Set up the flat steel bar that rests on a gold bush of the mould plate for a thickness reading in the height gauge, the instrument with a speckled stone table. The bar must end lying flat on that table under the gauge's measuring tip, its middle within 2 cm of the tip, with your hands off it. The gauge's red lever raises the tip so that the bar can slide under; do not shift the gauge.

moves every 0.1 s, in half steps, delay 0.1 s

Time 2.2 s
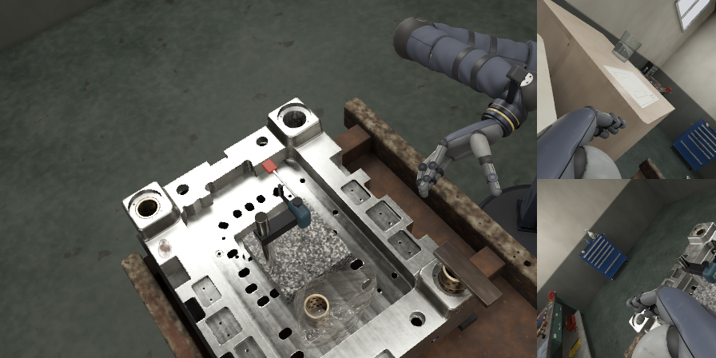C556 R559707381482521404405520522096t515488623i521606624m504606625r487607622l472604602e556718486 L688730349403522493493498600096t515512623i521394624m504394625r487393622l472396602e762793393

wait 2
Ri501500500r500489501l500498501
Ri502500500m501500500r500458494l502476507
Rm502500500r502436467l506446496
Rm502500500r503448447l507438468
Ri501500500r502475456l504461454
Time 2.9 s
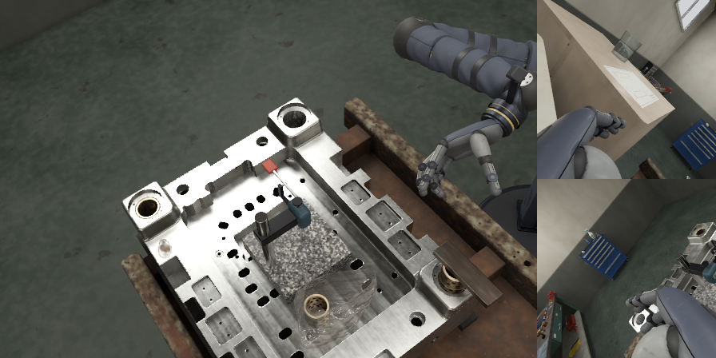C556 R559707381482521404405520522096t515488623i523605624m505606625r488551604l476564606e556718486 L688730349403522493493498600096t515512623i521394624m504394625r487393622l472396602e762793393

Rl502488462
R500500500
Rt500501500i500499500m500499500r500501495l501500494
R490504508503500503500t500509501i500492501m500491500
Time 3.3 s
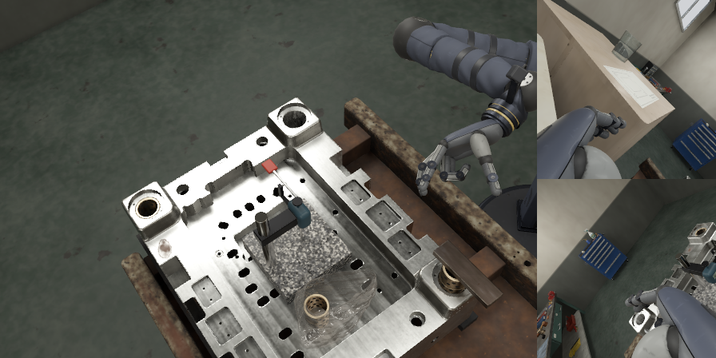C556 R559707381482521404405520522096t515488623i524605624m506606625r490539571l479539562e556718486 L688730349403522493493498600096t515512623i521394624m504394625r487393622l472396602e762793393

R477512519509498507500t500511501i500492501m500488500
R469518526513496508500t500508501i500493501m500495500e478652449
R462526530516496509500t500504500i500496500m500496500e492674429
R456532532519496512500t500505501i500497500r500500499e509644448
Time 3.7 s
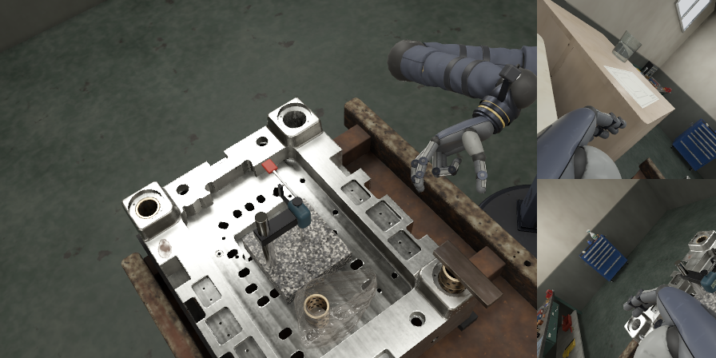C556 R554710386483527405403514521084t515498624i524597626m506597625r490540567l479539560e552746477 L688730349403522493493498600096t515512623i521394624m504394625r487393622l472396602e763793393

R452532538520498514500t500501500i500500499m500499500
R441536550523496517500i500499500m500499500
R432542560528496520500
R428548561531496521500i500499500
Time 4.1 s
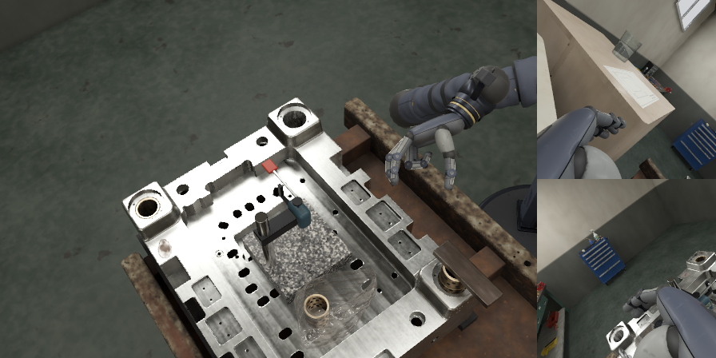C556 R542718395483541410402499518080t515500624i523595625m506595625r490540566l479539559e558769475 L688730349403522493493498600096t515512623i521394624m504394625r487393622l472396602e762793393

R429546557531494521500
R431546556531494521500
R431544558531494521500
R431544558531494521500
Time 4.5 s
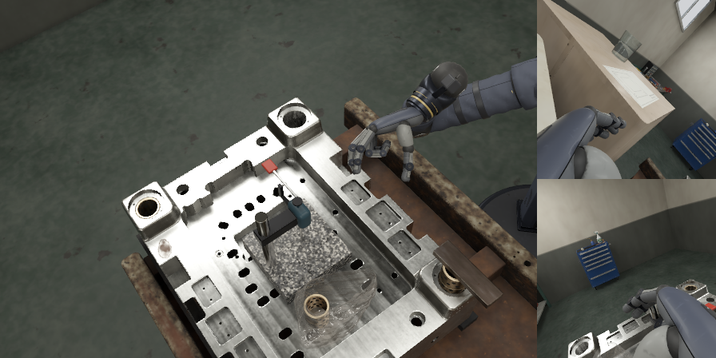C556 R528728407480555419402482512080t515499624i523594625m506595625r490540566l479539559e563778479 L688730349403522493493498600096t515512623i521394624m504394625r487393622l472396602e762793393

R431546556531494521500
R431546556530494519500
R431546556530494519500
R433546556531496521500e522518526
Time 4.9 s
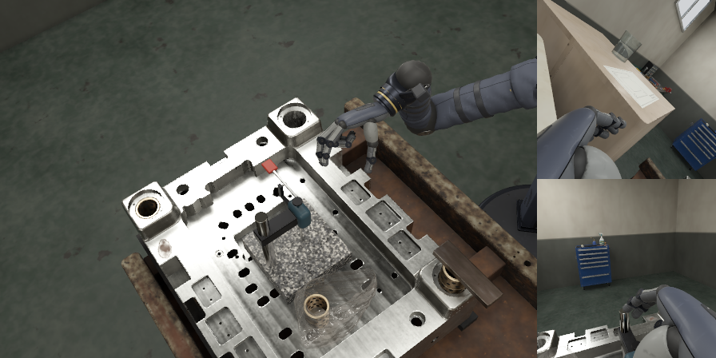C556 R510740422473571434407464499080t515499624i523594625m506595625r490540566l479539559e569786488 L688730349403522493493498600096t515512623i521394624m504394625r487393622l472396602e762793393

R433546556531496521500e519514525
R433548556531494521500e517506536
R433548556531494521500e514490563
R435546555528494520500e513472580
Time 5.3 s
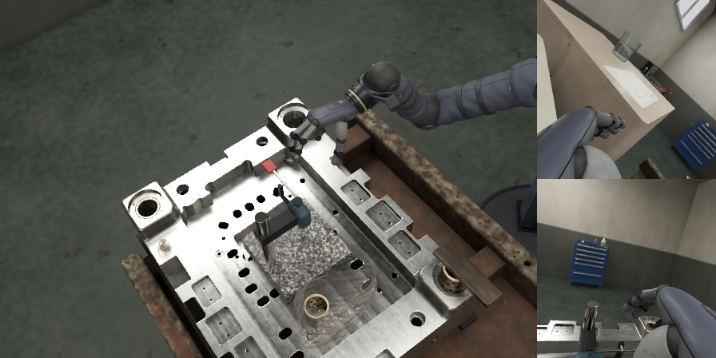C556 R497749433465578448413453487080t515499624i523594625m506595625r490540566l479539559e572787493 L688730349403522493493498600096t515512623i521394624m504394625r487393622l472396602e763793393

R441540550525494517500e511462579
R454530539520496514500e509464561
R469522526515498512500e505474538
R485510512
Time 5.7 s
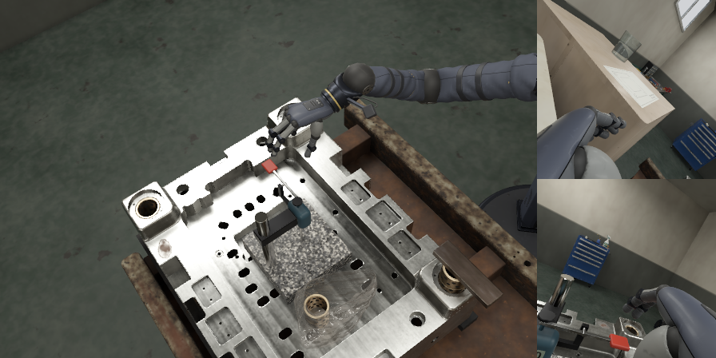C556 R483759445457582462420446474080t515499624i523594625m506595625r490540566l479539559e574780509 L688730349403522493493498600096t515512623i521394624m504394625r487393622l472396602e762793393

hold
R500500500500500500500
hold
hold
R502520499e509496514
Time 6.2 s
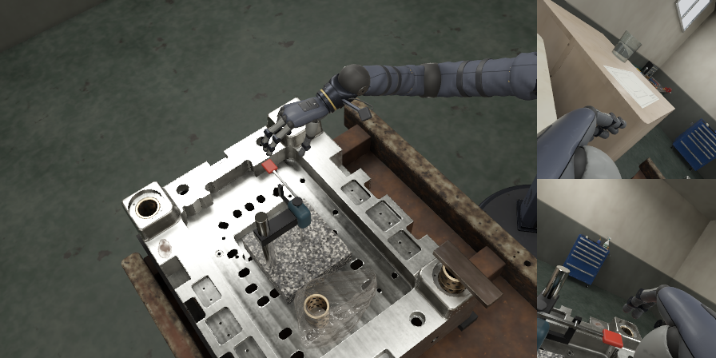C556 R481760446455582465422445471080t515499624i523594625m506595625r490540566l479539559e575779511 L688730349403522493493498600096t515512623i521394624m504394625r487393622l472396602e762793393

R501540497e515496524
R500548500e517504519
R501548502e517504517
R502542499e514496521
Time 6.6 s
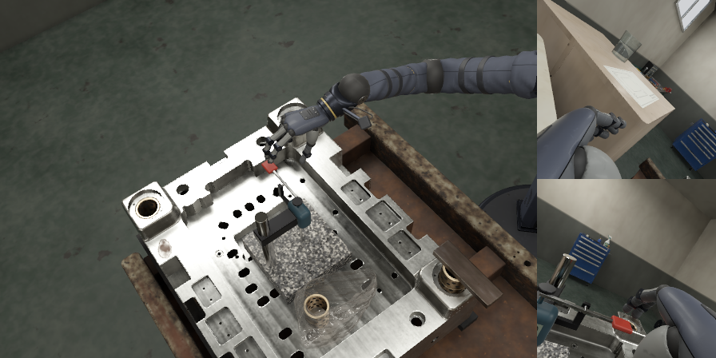C556 R481768446455582465422445472080t515499624i523594625m506595625r490540566l479539559e577779515 L688730349403522493493498600096t515512623i521394624m504394625r487393622l472396602e762793393

R502534499e509498514
R502532499
R499538498m500495501
R497546497i500498501m500492501
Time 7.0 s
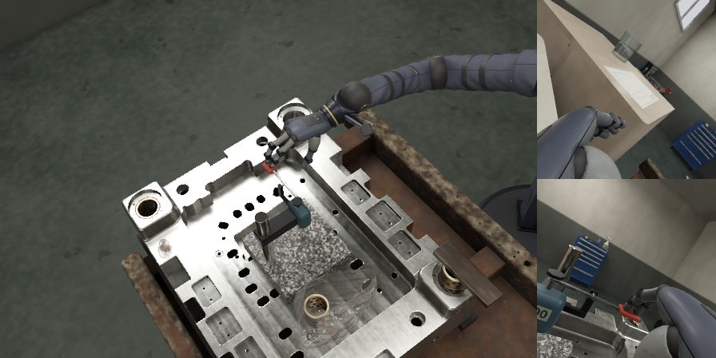C556 R482774446452580464423442472086t515499624i524598624m506602624r490540566l479539559e580780518 L689730349403522493493498600096t515512623i521394624m504394625r487393622l472396602e762793393

R494554496i500496501m500489501
R494554496i500493502m501487501
R494554496i500491502m501486501
R494546496i500489502m500486501
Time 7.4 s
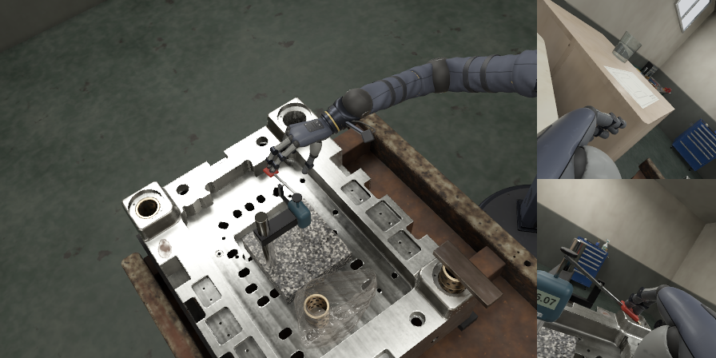C556 R482779446452579463424441473087t515499624i524602624m507600625r490540566l479539559e582782518 L689730349403522493493498600096t515512623i521394624m504394625r487393622l472396602e763793393

Ri500487503m500485501
Ri500485503m500484501
Ri500483503m500483501
R495530498t500501500i500489502m500492501
R500512500t500508501i500490502m499494501r500500499l500500499
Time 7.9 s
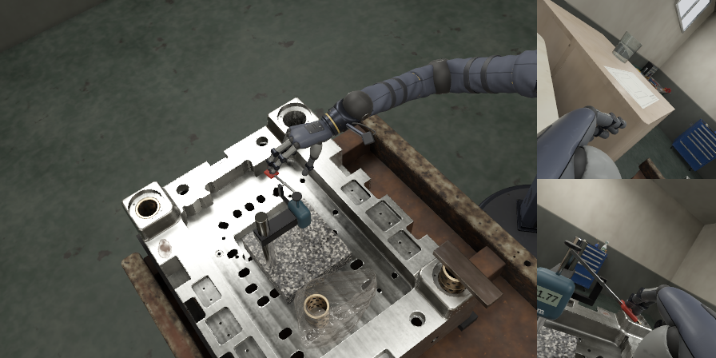C556 R482779446451579463425440473087t515499624i524602624m507600625r490540566l479539559e583783517 L689730349403522493493498600096t515512623i521394624m504394625r487393622l472396602e763793393

R508488504t500508501i500491502m499495500r500500498l500501498
R525458500504498488500r500500497
R545436490502496489500t500504500m500497500l500501498
R565446473504494486500t500504500i500496500m500498500
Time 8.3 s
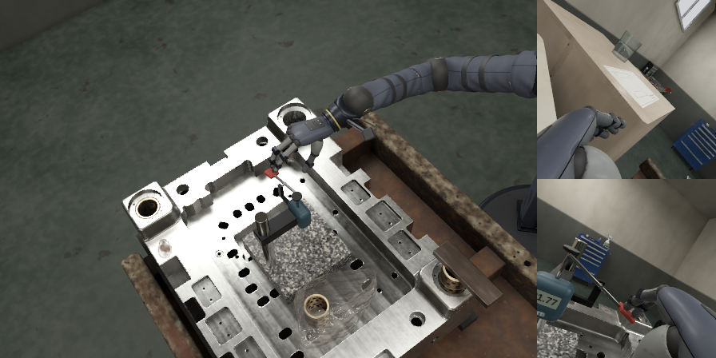C556 R485776446455582464422445472074t515506625i524595626m506595625r490540564l479539558e582780519 L688730349403522493493498600096t515512623i521394624m504394625r487393622l472396602e763793393

R578470458502492482500t500504500i500496500m500497500r500501498
R579488449502490482500t500495500i500501500m500499500r500500503l500499503
R579494447502490482500t500492499i500501499m500499500r500500502l500500502
R581494446500490481500t500492499
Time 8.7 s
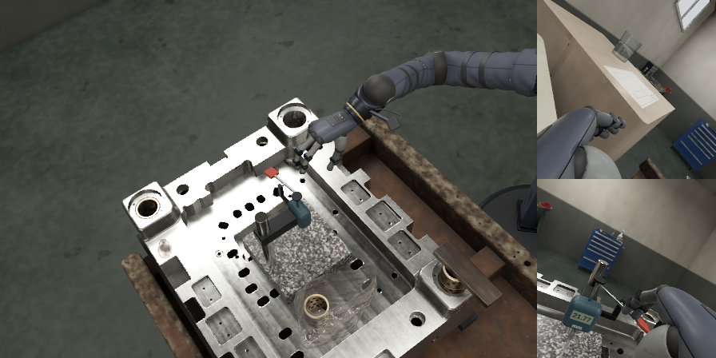C556 R503768436468587463417456466070t515508625i524592626m506593625r490540564l478539558e579776520 L688730349403522493493498600096t515512623i521394624m504394625r487393622l472396602e762793393

R581492448500490481500r500500501l501500501
R581494448502490480500
R579494447502490480500
R579494447500490481500
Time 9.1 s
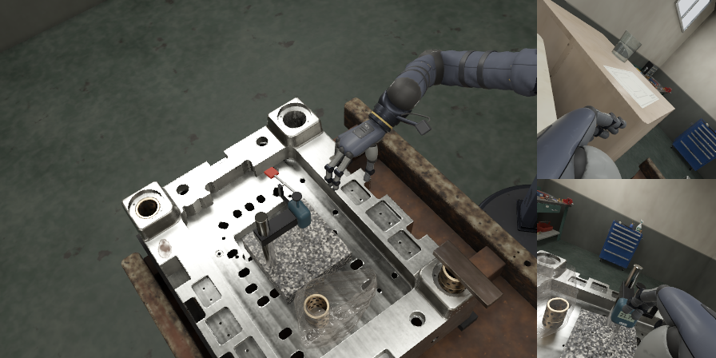C556 R520767426482591462414466461076t515502624i524592625m506593625r490540566l479539559e577774518 L688730349403522493493498600096t515512623i521394624m504394625r487393622l472396602e762793393

R581494446500490481500
R581494446502490480500
R581494446502490482500
R578498445500490483500
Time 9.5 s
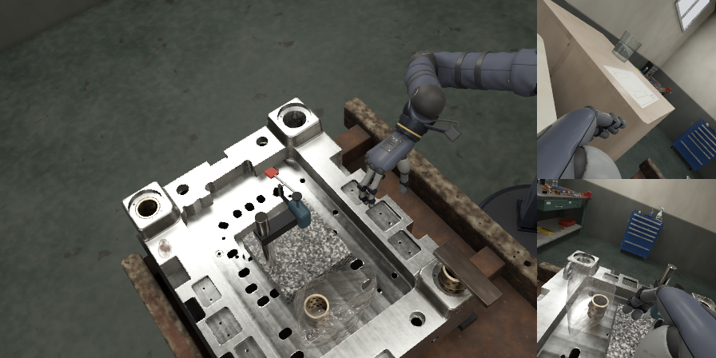C556 R541765413500592462414480453076t515502624i524592625m506593625r490540566l479539560e568768511 L688730349403522493493498600096t515512623i521394624m504394625r487393622l472396602e762793393

R577500443500490481500
R574504440500490481500
R571512437500490483500
R564520435501492485500
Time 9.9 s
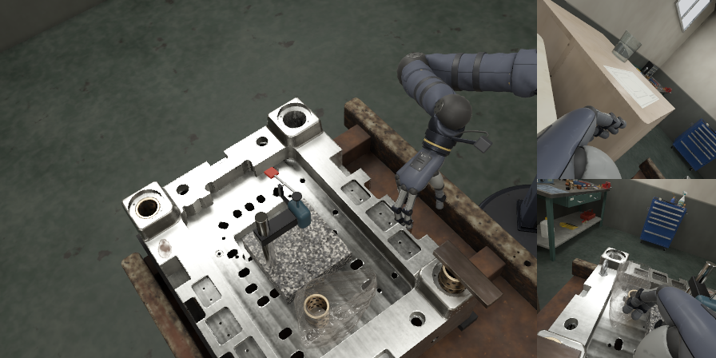C556 R558766400515592463415492447076t515502624i524592625m506593625r490540566l479539560e561760502 L688730349403522493492498600096t515512623i521394624m504394625r487393622l472396602e762793393

R554524436500494487500
R541522447499494492500
R529518462500496494500
R514510480
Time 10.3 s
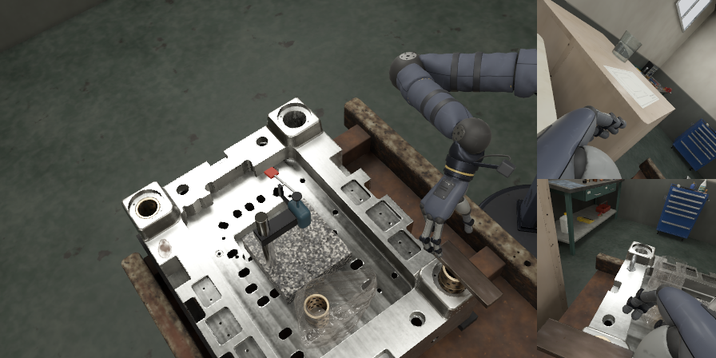C556 R569770388523590464418499443076t515502624i524592625m506593625r490540566l479539560e556752495 L688730349403522493492498600096t515512623i521394624m504394625r487393622l472396602e762793393

hold
hold
R501500502
R502502499t500505500i500494501m500496500
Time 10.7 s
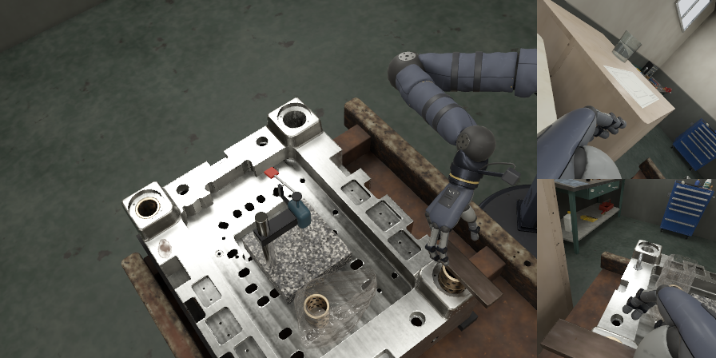C556 R571772386525590464418500443076t515502624i524592625m506593625r490540566l479539560e555750492 L688730349403522493493498600096t515512623i521394624m504394625r487393622l472396602e762793393

R509518488i500493501m500495500
R516536479t500505500i500494500m500495500
R520548474500498500500t500505500i500496500m500495500
R520554472t500505500i500496500m500495500
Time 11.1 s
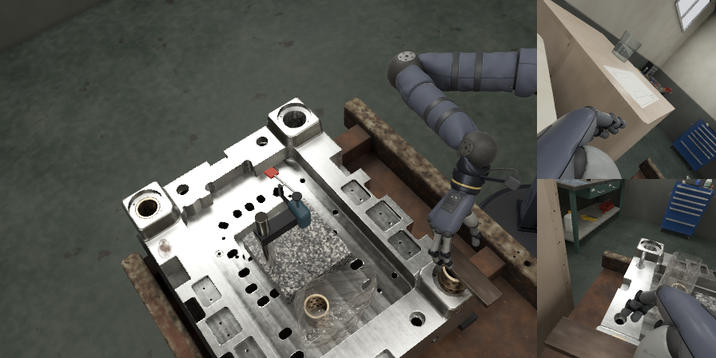C556 R573776384525590464418500443066t515506624i524586626m506588625r490540566l479539560e555748491 L688730349403522493493498600096t515512623i521394624m504394625r487393622l472396602e762793393

R514548480t500505500i500495500m500495500
R509538490t500505500i500495500m500495500
R505520496t500504500i500495500m500495500
R502506499t500504500i500495500m500495500
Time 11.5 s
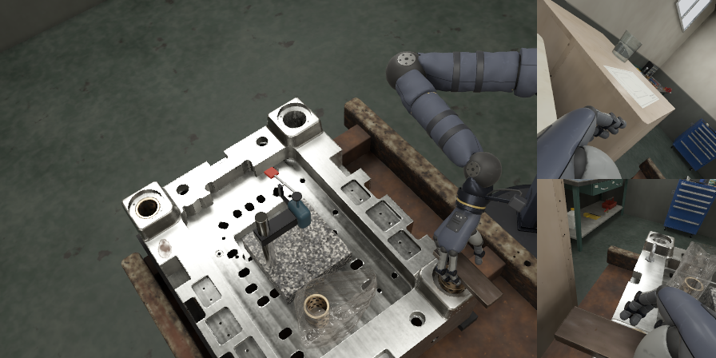C556 R576786379525590464418500442055t515512624i524580625m506582625r490540566l479539560e553743486 L688730349403522493493498600096t515512623i521394624m504394625r487393622l472396602e762793393

Rt500504500i500495500m500495500
Rt500504500i500495500m500495500
Rt500504500i500494500m500495500
Rt500499500i500499500m500499500
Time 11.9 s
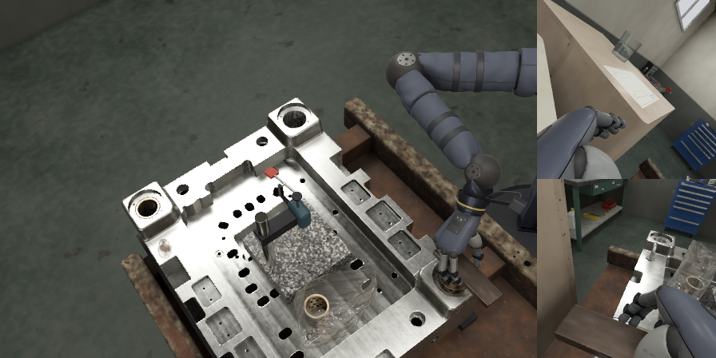C556 R576787379525590464418500442046t515516624i524574626m506578626r490540566l479539560e553743486 L688730349403522493493498600096t515512623i521394624m504394625r487393622l472396602e762793393

Rt500511499i499495499m500494499r500500499l500500499
Rt501522496i499489498m500489497r500500497l500500497
Rt502531492i498485496m499484495
Rt502529492m499484495r500500497
Rt503528492i498481495m499482494r500500497l501501498
Ri498479495m499482495l501501498
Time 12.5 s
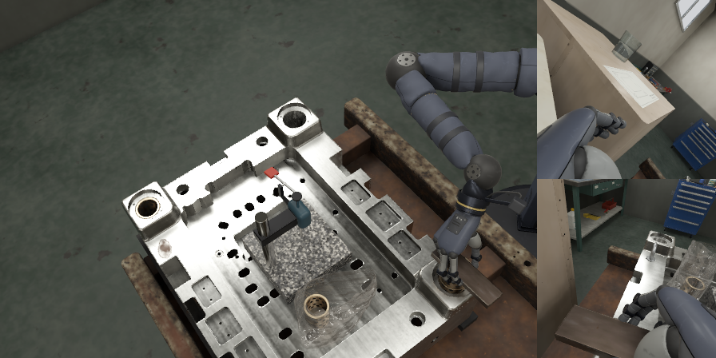C556 R576787379525590464418500442040t514521624i524575626m506577625r490540563l479539557e553743486 L688730349403522493493498600096t515512623i521394624m504394625r487393622l472396602e762793393

Rr500500497l501501498
Rt505526493r500500497l500500498
R503498503
R503482503m499483495r500501497l500500498
R503466503
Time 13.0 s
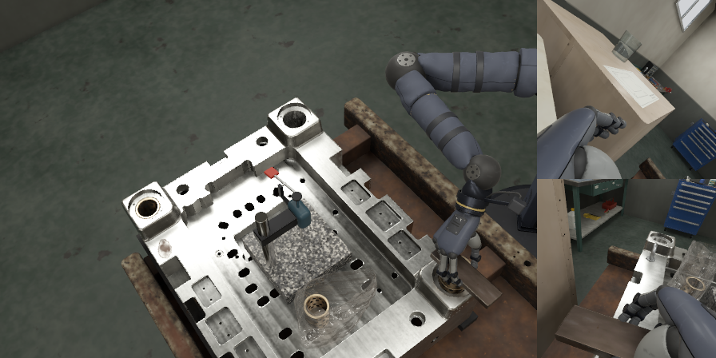C556 R576787379525590464418500442040t514521624i524575626m506576626r490540559l479540554e553743486 L688730349403522493493498600096t515512623i521394624m504394625r487393622l472396602e762793393

R503450501
R503448503t506529492i498481495m500486495r499501499l500501499
R501460502
R500480500
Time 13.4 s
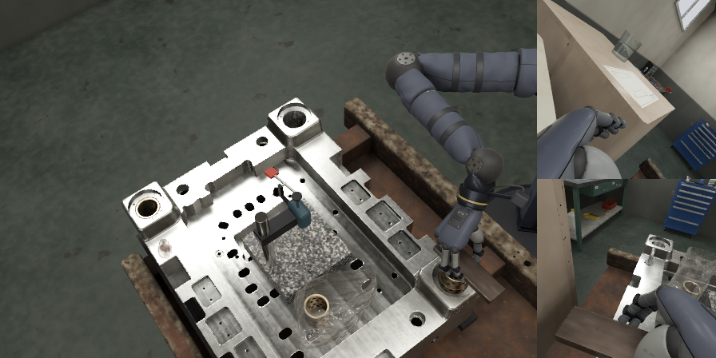C556 R576780379525590465418500442040t514519624i524573626m506574625r490541557l479541552e553743486 L688730349403522493493498600096t515512623i521394624m504394625r487393622l472396602e762793393

Rt505530491r500502499l500501499
hold
hold
hold
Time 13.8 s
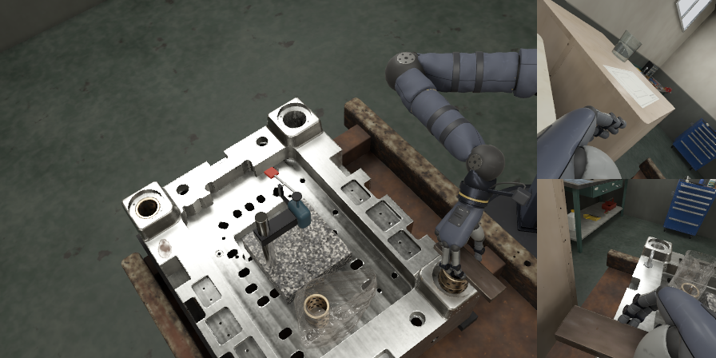C556 R576779379525590465418500442040t515519625i524573626m506574625r490543556l478542551e553743486 L688730348403522493493498600096t515512623i521394624m504394625r487393622l472396602e762793393

R503492503
R503490503
hold
R503492501
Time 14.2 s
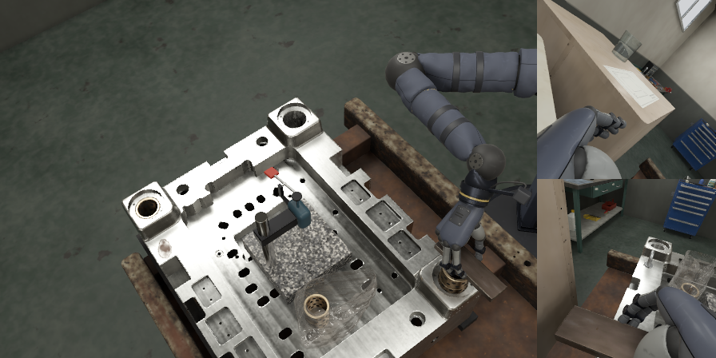C556 R576778379525590464418500442040t515519624i524573626m506574625r490543556l478542551e553743486 L688730348403522493493498600096t515512623i521394624m504394625r487393622l472396602e762793393

hold
hold
R490494514500510500500
R480494528500520500500
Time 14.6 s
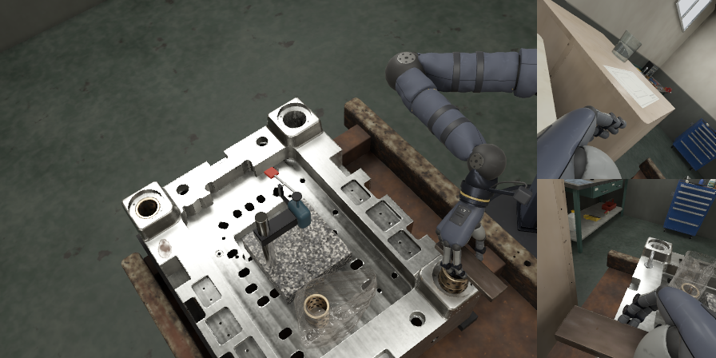C556 R576778379525590464418500442040t515519624i524573626m506574625r490543556l478542551e553743485 L688730348403522493493498600096t515512623i521394624m504394625r487393622l472396602e762793393

R471494538499526498500
R465496544500530500500
R461498546502534499500
R461500546502534499500
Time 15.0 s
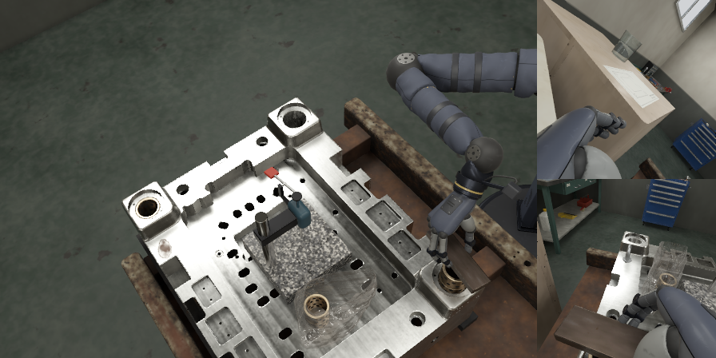C556 R569778386519590460409501459040t515519624i524573626m506574625r490543556l478542551e555749491 L688730349403522493493498600096t515512623i521394624m504394625r487393622l472396602e762793393

R461500546502534499500e510518522
R459502546502534499500t506530491
R458504544502536499500
R456506543502536499500
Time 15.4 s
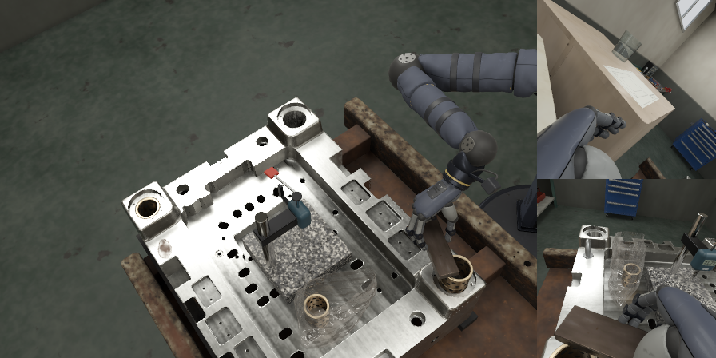C556 R560780396509590458401502484040t515519624i524573626m506574625r490543556l478542551e557754496 L688730349403522493493498600096t515512623i521394624m504394625r487393622l472396602e762793393

R456508543503534501500
R456510543503534501500
R457510541500534500500
R454512539500534500500
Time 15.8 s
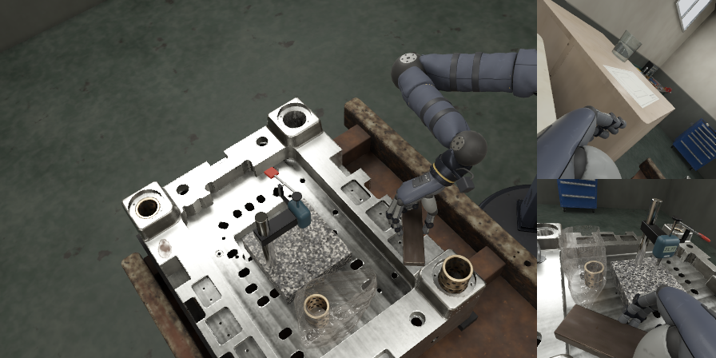C556 R549783405498591458401502511040t516519624i524573626m506574625r490543556l478542551e559758499 L688730349403522493493498600096t515512623i521394624m504394625r487393622l472396602e762793393

R454514539502534499500
R454516539502536499500
R452518538502536499500
R451520536503534501500e499496504
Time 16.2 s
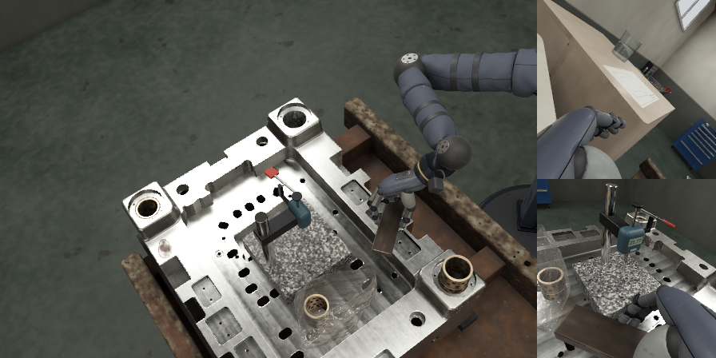C556 R536788415486591461408503540040t516519625i524573626m506573625r490543556l478542551e561760502 L688730349403522493493498600096t515512623i521394624m504394625r487393622l472396602e762793393

R451522536503534501500e499494503
R449524537502534499500e498494501
R449524535500534500500e498498494
R449524535502534499500
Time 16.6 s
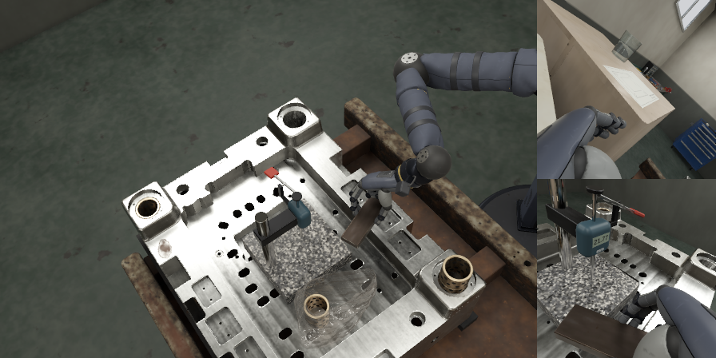C556 R526794422478592467420503560040t516519625i524573626m506573625r490543556l478542551e561759502 L688730349403522493493498600096t515512623i521394624m504394625r487393622l472396602e762793393

R450522532502534499500
R456522530500532500500
R464516525501526502500t503531491m499488496
R474510518501518502500
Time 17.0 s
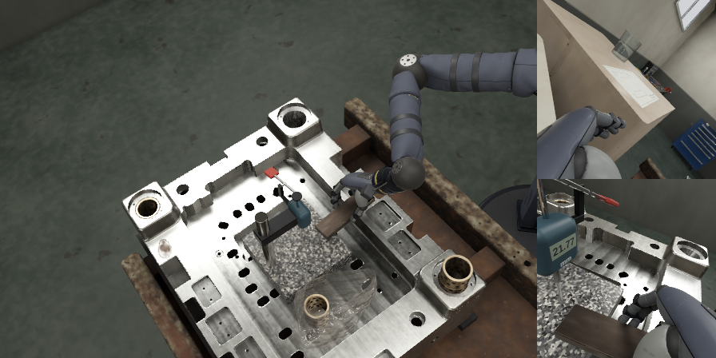C556 R514801429472592474438503578040t516519625i524573626m506573625r490543556l478542551e560759500 L688730349403522493493498600096t515512623i521394624m504394625r487393622l472396602e763793393

R487500511
R499494504500502500500
hold
R504492501
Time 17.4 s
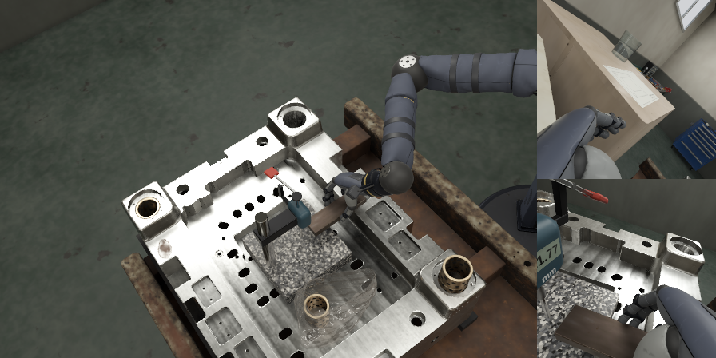C556 R510804431469592477445502583040t515519624i524573626m506574625r490543556l478542551e559758499 L688730349403522493493498600096t515512623i521394624m504394625r487393622l472396602e763793393

R502494499
R499504498
R497512497501498502500
R494516496
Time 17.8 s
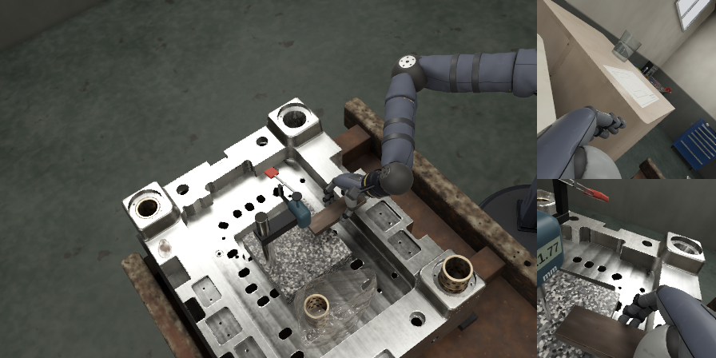C556 R509806431469592477444502583040t515519624i524573626m506574625r490543556l478542551e559758498 L688730349403522493493498600096t515512623i521394624m504394625r487393622l472396602e763793393

R491514493498498501500
R482506485498498501500
R474496480
R468492475499500503500
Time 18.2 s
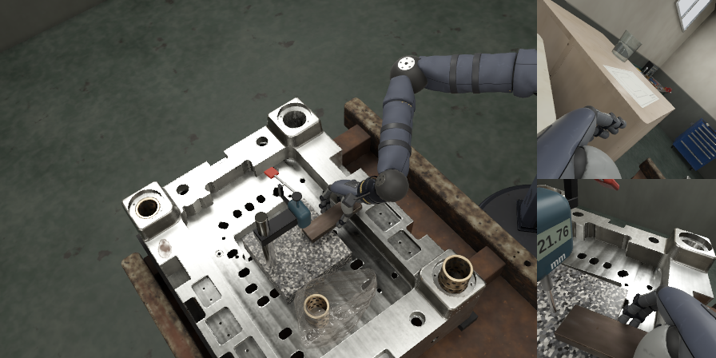C556 R505809428469592476443502582040t515519624i524573626m506574625r490543556l478542551e557755494 L688730349403522493493498600096t515512623i521394624m504394625r487393622l472396602e763793393

R465494474
R465494474499500503500
R466494476497500503500
R469494479
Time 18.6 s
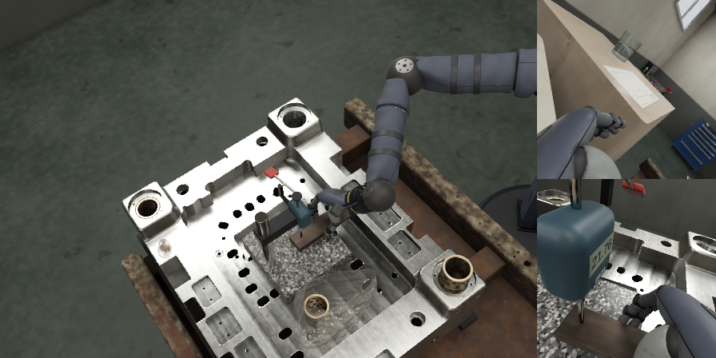C556 R498810423468592476443502582040t515519624i524573626m506574625r490543556l478542551e554748488 L688730349403522493492498600096t515512623i521394624m504394625r487393622l472396602e763793393

R474494481499500503500
R476496481
R477496483
R488494489498500501500
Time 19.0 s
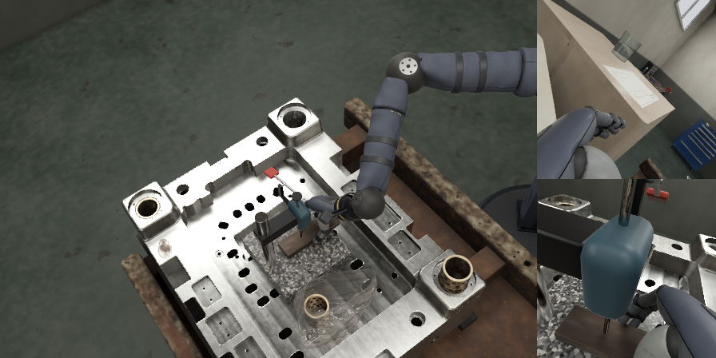C556 R491810419466591475443502582040t515519624i524573626m506574625r490543556l478542551e552735477 L688730349403522493493498600096t515512623i521394624m504394625r487393622l472396602e762793393

hold
hold
R503496501
hold
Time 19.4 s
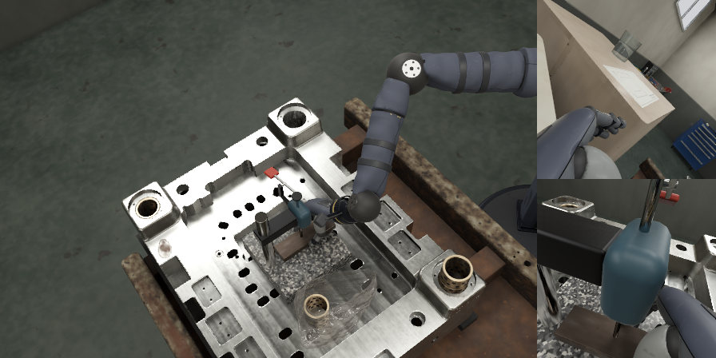C556 R489810417466590474443502582040t515519624i524573626m506573625r490543556l478542551e552732474 L688730349403522493493498600096t515512623i521394624m504394625r487393622l472396602e763793393

R500500500t504524494i499486497m500491498
Rt501508499i500495499m500497499
Rt500499500i500501500m500501500
R500498500t500498500i500502500m500502500
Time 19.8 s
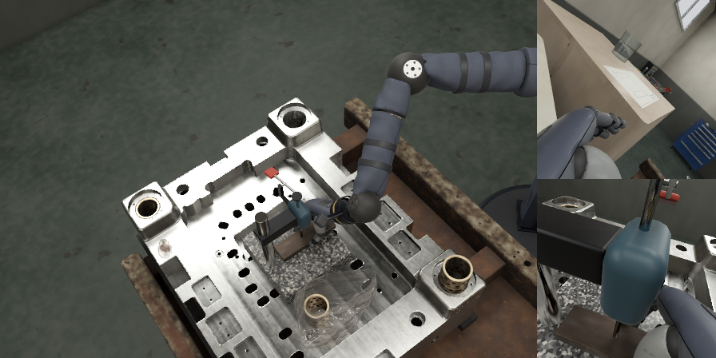C556 R490810417466590475443502582041t515518625i524573626m506573625r490543556l478542551e552732473 L688730349403522493493498600096t515512623i521394624m504394625r487393622l472396602e763793393

Rt500498500i500504500m500504501
Rt501497500i500504500m500504500
Rt501494500i500506500m500506501r500498504l501498503
Rt501497500i500504500m500504500r500499503l500499503
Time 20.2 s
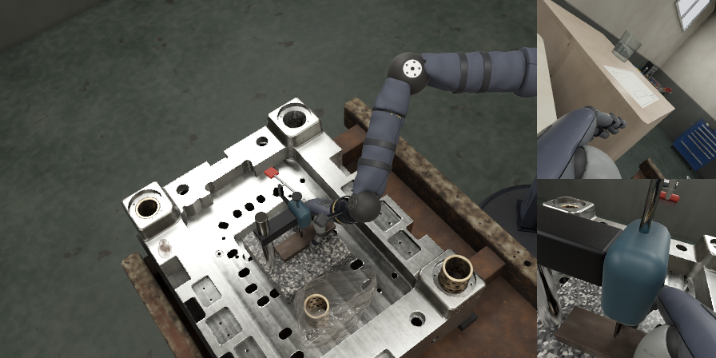C556 R489810417466590474443502582049t515514625i524578626m506578625r490543556l478542551e552732474 L688730349403522493493498600096t515512623i521394624m504394625r487393622l472396602e763793393

Rr500498507l500499504
Rt500501500r500500504l500499502
Rr500500504l501498504
Rr500500502
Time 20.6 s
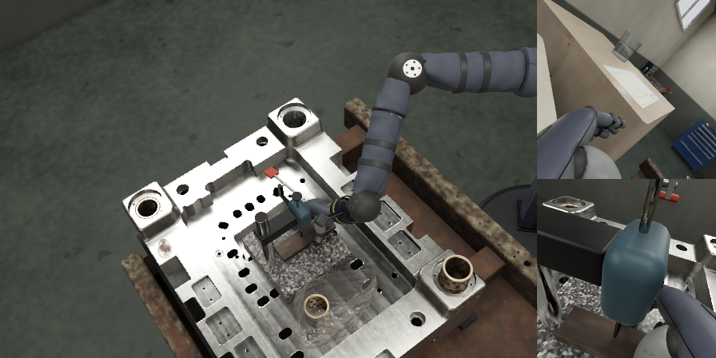C556 R489810417466590474443502582054t515512625i524581626m506581625r490541562l478540555e552732474 L688730349403522493493498600096t515512623i521394624m504394625r487393622l472396602e763793393

Rm501500500r500500502l501499503
Rr500500502
Rr500500502l500500502
Rr500499501
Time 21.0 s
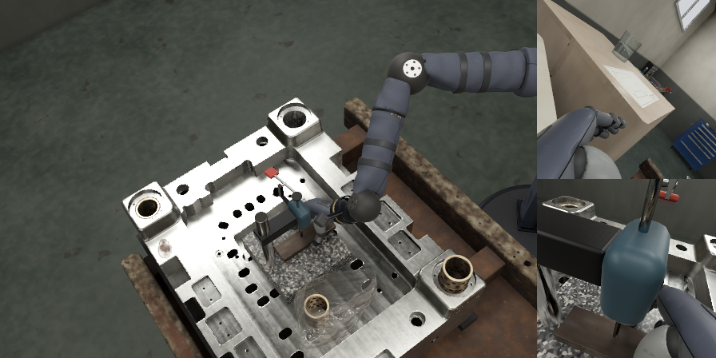C556 R490810417466590474443502582054t515512625i524581626m507581625r490541565l479539558e552732474 L688730349403522493493498600096t515512623i521394624m504394625r487393622l472396602e763793393

Rr500499501
R500500500
R498502501
Rm499500500
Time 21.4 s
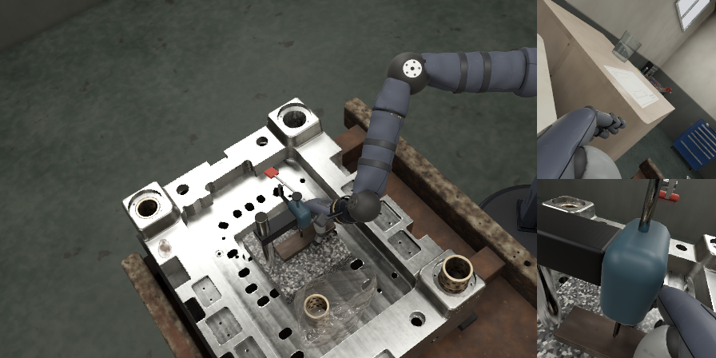C556 R489810417466590474443502582054t515512625i524581626m507581625r490540566l478539560e552732474 L688730349403522493493498600096t515512623i521394624m504394625r487393622l472396602e763793393

hold
hold
hold
Rm500501501e501486491
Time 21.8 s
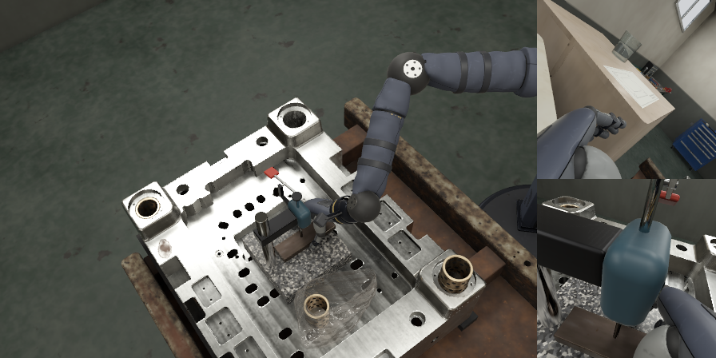C556 R489810417466590474443502582053t515512625i524581626m506580625r490540566l478539560e552732473 L688730349403522493493498600096t515512623i521394624m504394625r487393622l472396602e763793393

Re503468478
Re505460471
Rm499502501e508456468
R500502500e508460463
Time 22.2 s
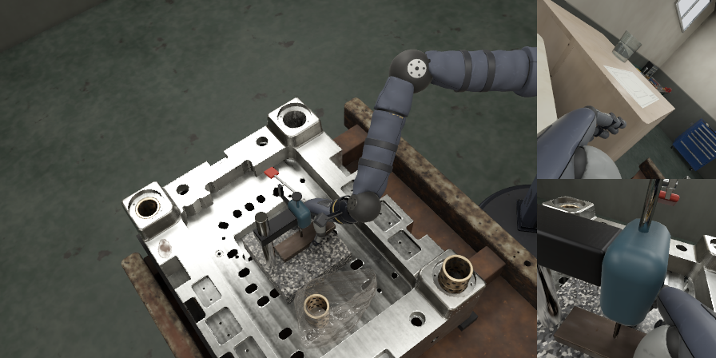C556 R489810417466590474443502582053t515512625i524581626m506580625r490540566l478539560e553726469 L688730349403522493493498600096t515512623i521394624m504394625r487393622l472396602e762793393

Re511460460
R500502500e514462455
Re516464456
Re518468454
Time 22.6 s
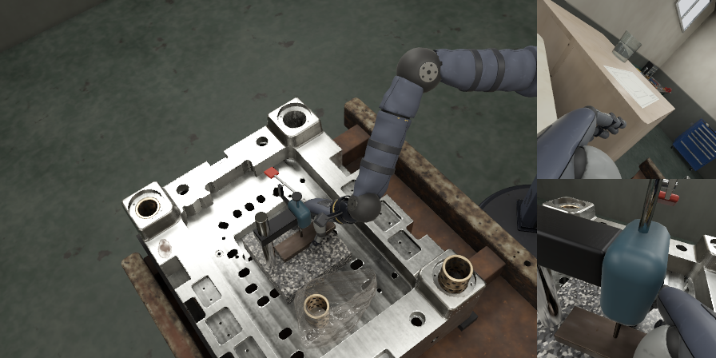C556 R489810417466590474443502582054t515512625i524581626m506581625r490540566l478539560e555717460 L688730349403522493493498600096t515512623i521394624m504394625r487393622l472396602e762793393

R512492509499498503500m500502500e518462472
R528478520497498510500
R539460533491498518500m501500500
R543450544490498525500m500499500
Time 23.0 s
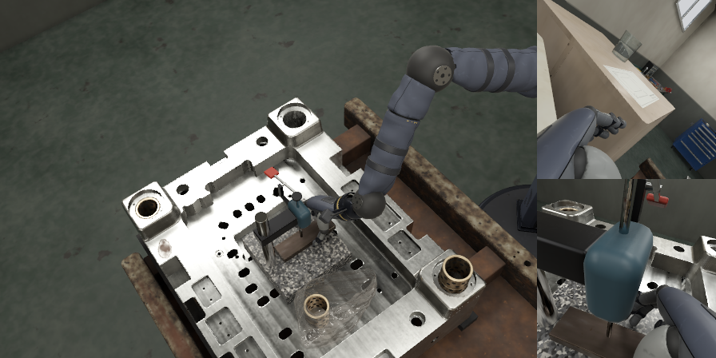C556 R492808419463589473443501582054t515512625i524581626m506582626r490540566l478539560e559708455 L688730348403522493493498600096t515512623i521394624m504394625r487393622l472396602e762793393

R531454551487496528500
R507462550485496531500
R487470547486498532500
R475474545486498532500
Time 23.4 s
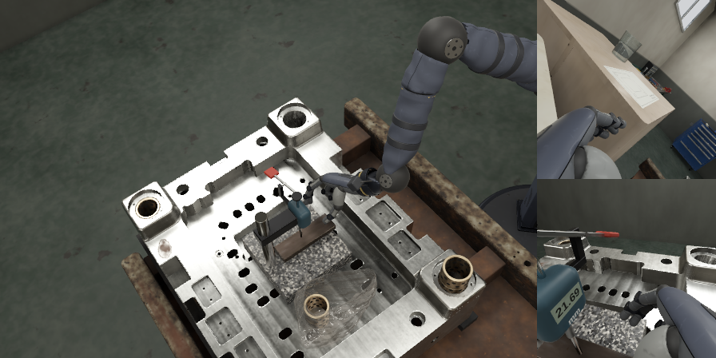C556 R498797430447576463440497580054t515512625i524581626m506582626r490540566l478539560e563697462 L688730349403522493493498600096t515512623i521394624m504394625r487393622l472396602e762793393

R474474545486496532500
R475472545486496532500
R475474545486496532500
R474476545486496532500e492512496
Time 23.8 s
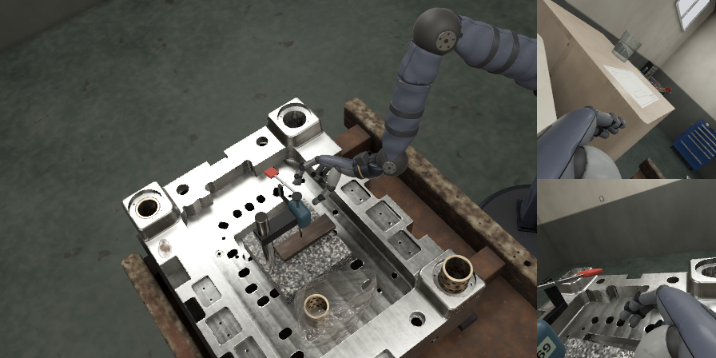C556 R491790441430554454440490579054t515512625i524581626m506582626r490540566l478539560e561699470 L688730349403522493493498600096t515512623i521394624m504394625r487393622l472396602e762793393

R476478540488498527500e503502431
R484484527492498520500e513504381
R490488514493498515500e516518378
R491490512494498513500e514528406
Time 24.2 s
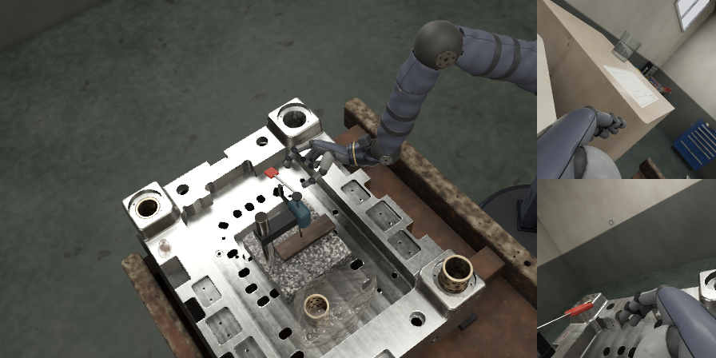C556 R486785448423538449440485579054t515512625i524581626m506582626r490540566l478539560e562700456 L688730349403522493492498600096t515512623i521394624m504394625r487393622l472396602e763793393

R488490519494500513500e508532433
R478486529490498519500e498540458
R469480532488498526500e487548481
R457480515489498523500e485540499
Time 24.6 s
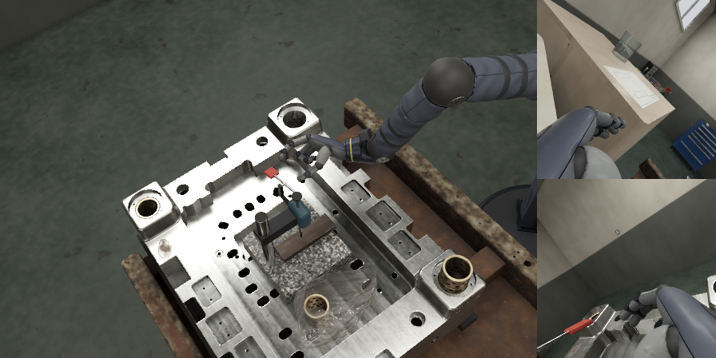C556 R483782452420526445440483578054t515512625i524581626m506582626r490540566l478539560e564707441 L688730349403522493493498600096t515512623i521394624m504394625r487393622l472396602e762793393

R447486493493498515500e482526521
R448488480e485508531
R458488477e492500520
R474484481
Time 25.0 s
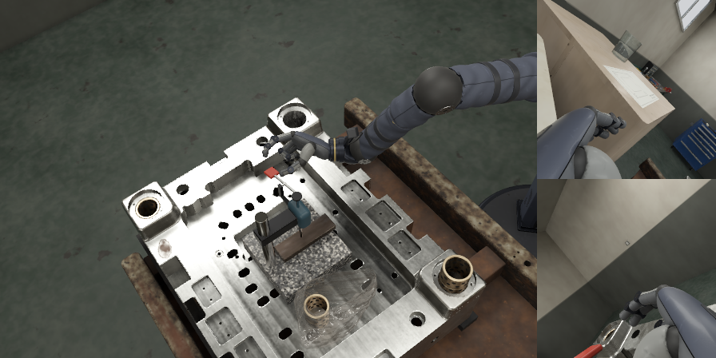C556 R471778451419513443442480579054t515512625i524581626m506582626r490540566l478539560e560713444 L688730349403522493493498600096t515512623i521394624m504394625r487393622l472396602e762793393

R489480493
R497478499
R499478503
R499476503t502501500
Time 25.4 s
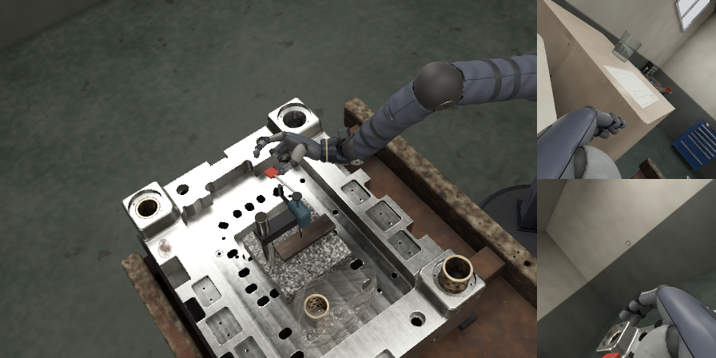C556 R468775449419513443442480579054t513512625i524581626m506582626r490540566l478539560e561711444 L688730349403522493493498600096t515512623i521394624m504394625r487393622l472396602e762793393

R500474500499500503500t505503500
R500470500t509505500
R501468502t514507501e511484490
R503466501t517510502e512484485
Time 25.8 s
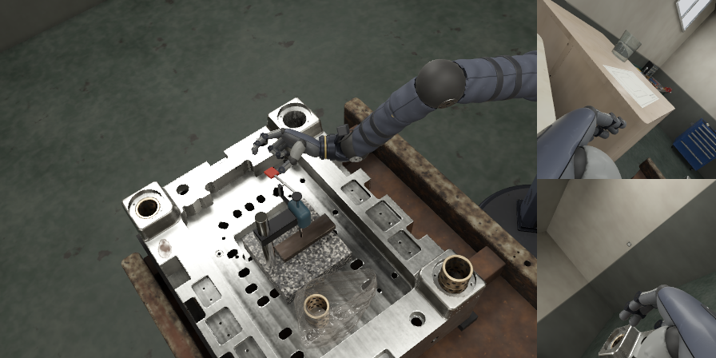C556 R467771449419513443442479579059t502507623i524581626m506582626r490540566l478539560e563708443 L687730349403522493493498600096t515512623i521394624m504394625r487393622l472396602e762793393

R504466499t519511502e512482487
R504472499t521511501
Rt523510501
Rt524510500
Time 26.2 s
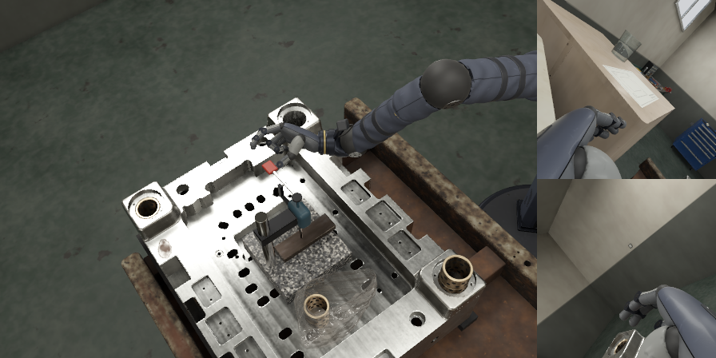C556 R467767450419513443442478578056t503511623i524581626m506582626r490540566l478539560e564706441 L687730349403522493493498600096t515512623i521394624m504394625r487393622l472396602e762793393

Rt526510500
Rt526510499
Rt527510499
R503486497t527508499i500503500m500502500
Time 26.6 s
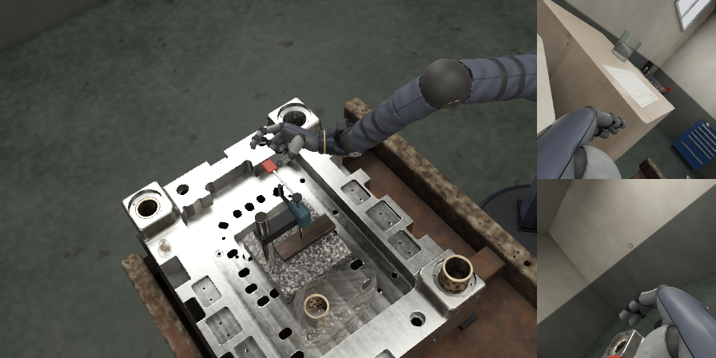C556 R467768450419513443442478578055t508512624i524581626m506582626r490540566l478539560e564707441 L687730349403522493493498600096t515512623i521394624m504394625r487393622l472396602e762793393

R509498501t527499500i500511500m500510500
R520514508t527497500e496508501
R541514521t524495500e504508482
R566504538t518494499e515506463
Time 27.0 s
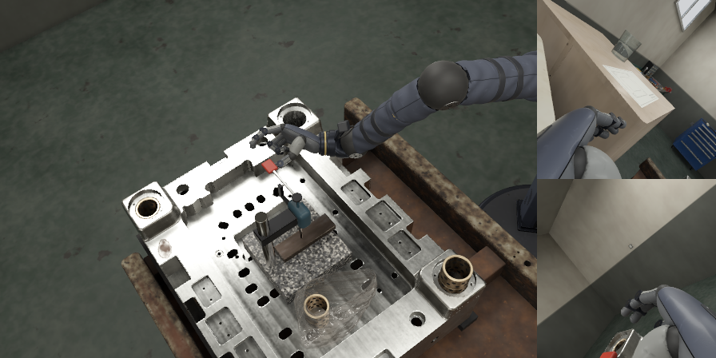C556 R468770451419512443442478578064t519510625i524589626m506589626r490540566l478539560e563708441 L687730349403522493493498600096t515512623i521394624m504394625r487393622l472396602e762793393

R576494547t514496498e520506455
R570498549t493495500e519514453
R553502541t484496501e515518463
R537502532t483497501e510518473
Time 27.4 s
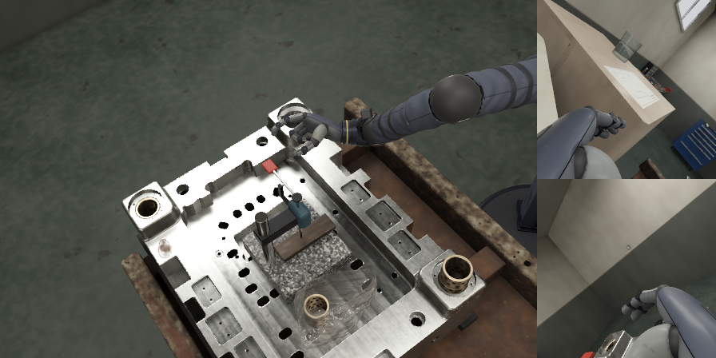C556 R483769459419512443442479579073t536504624i524591626m506591626r490540566l478539560e567710432 L689730349403522493492498600096t515512623i521394624m504394625r487393622l472396602e763793393

R523500517t487499500e505514483
Rt492500500e501504496
hold
R499502503
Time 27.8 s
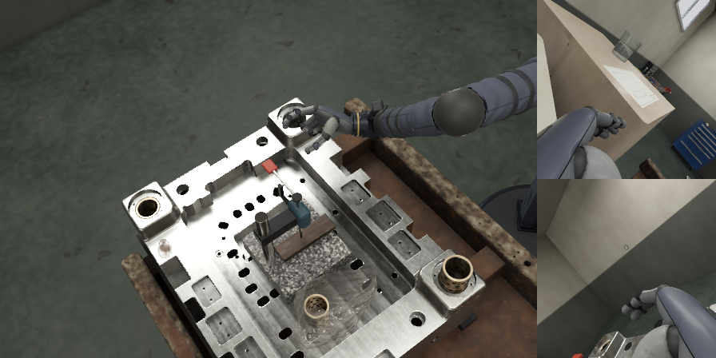C556 R488769463419512443442479579075t517501625i524591626m506591626r490540566l478539560e568713428 L688730349403522493493498600096t515512623i521394624m504394625r487393622l472396602e762793393

hold
hold
hold
hold
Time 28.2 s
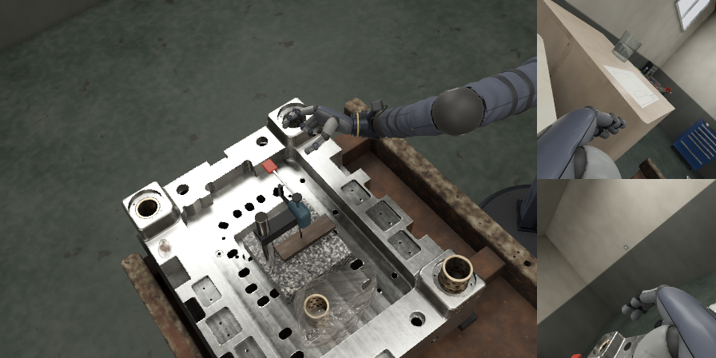C556 R488769464419512443442480579075t515501625i524591626m506591626r490540566l478539560e568713429 L688730349403522493493498600096t515512623i521394624m504394625r487393622l472396602e763793393

hold
hold
hold
hold
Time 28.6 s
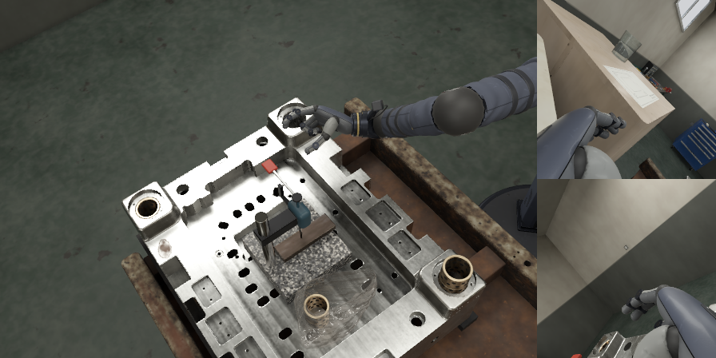C556 R488770464419512443442480579075t515501625i524591626m506591626r490540566l478539560e568713429 L688730349403522493493498600096t515512623i521394624m504394625r487393622l472396602e763793393

hold
hold
hold
hold
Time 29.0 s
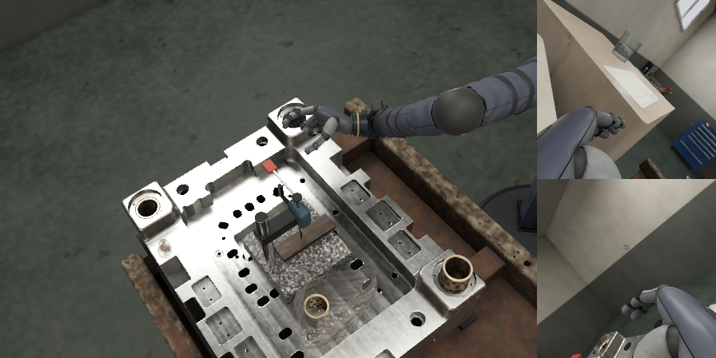C556 R488769464419512443442480579075t515501625i524591626m506591626r490540566l478539560e568713429 L688730349403522493493498600096t515512623i521394624m504394625r487393622l472396602e763793393

done
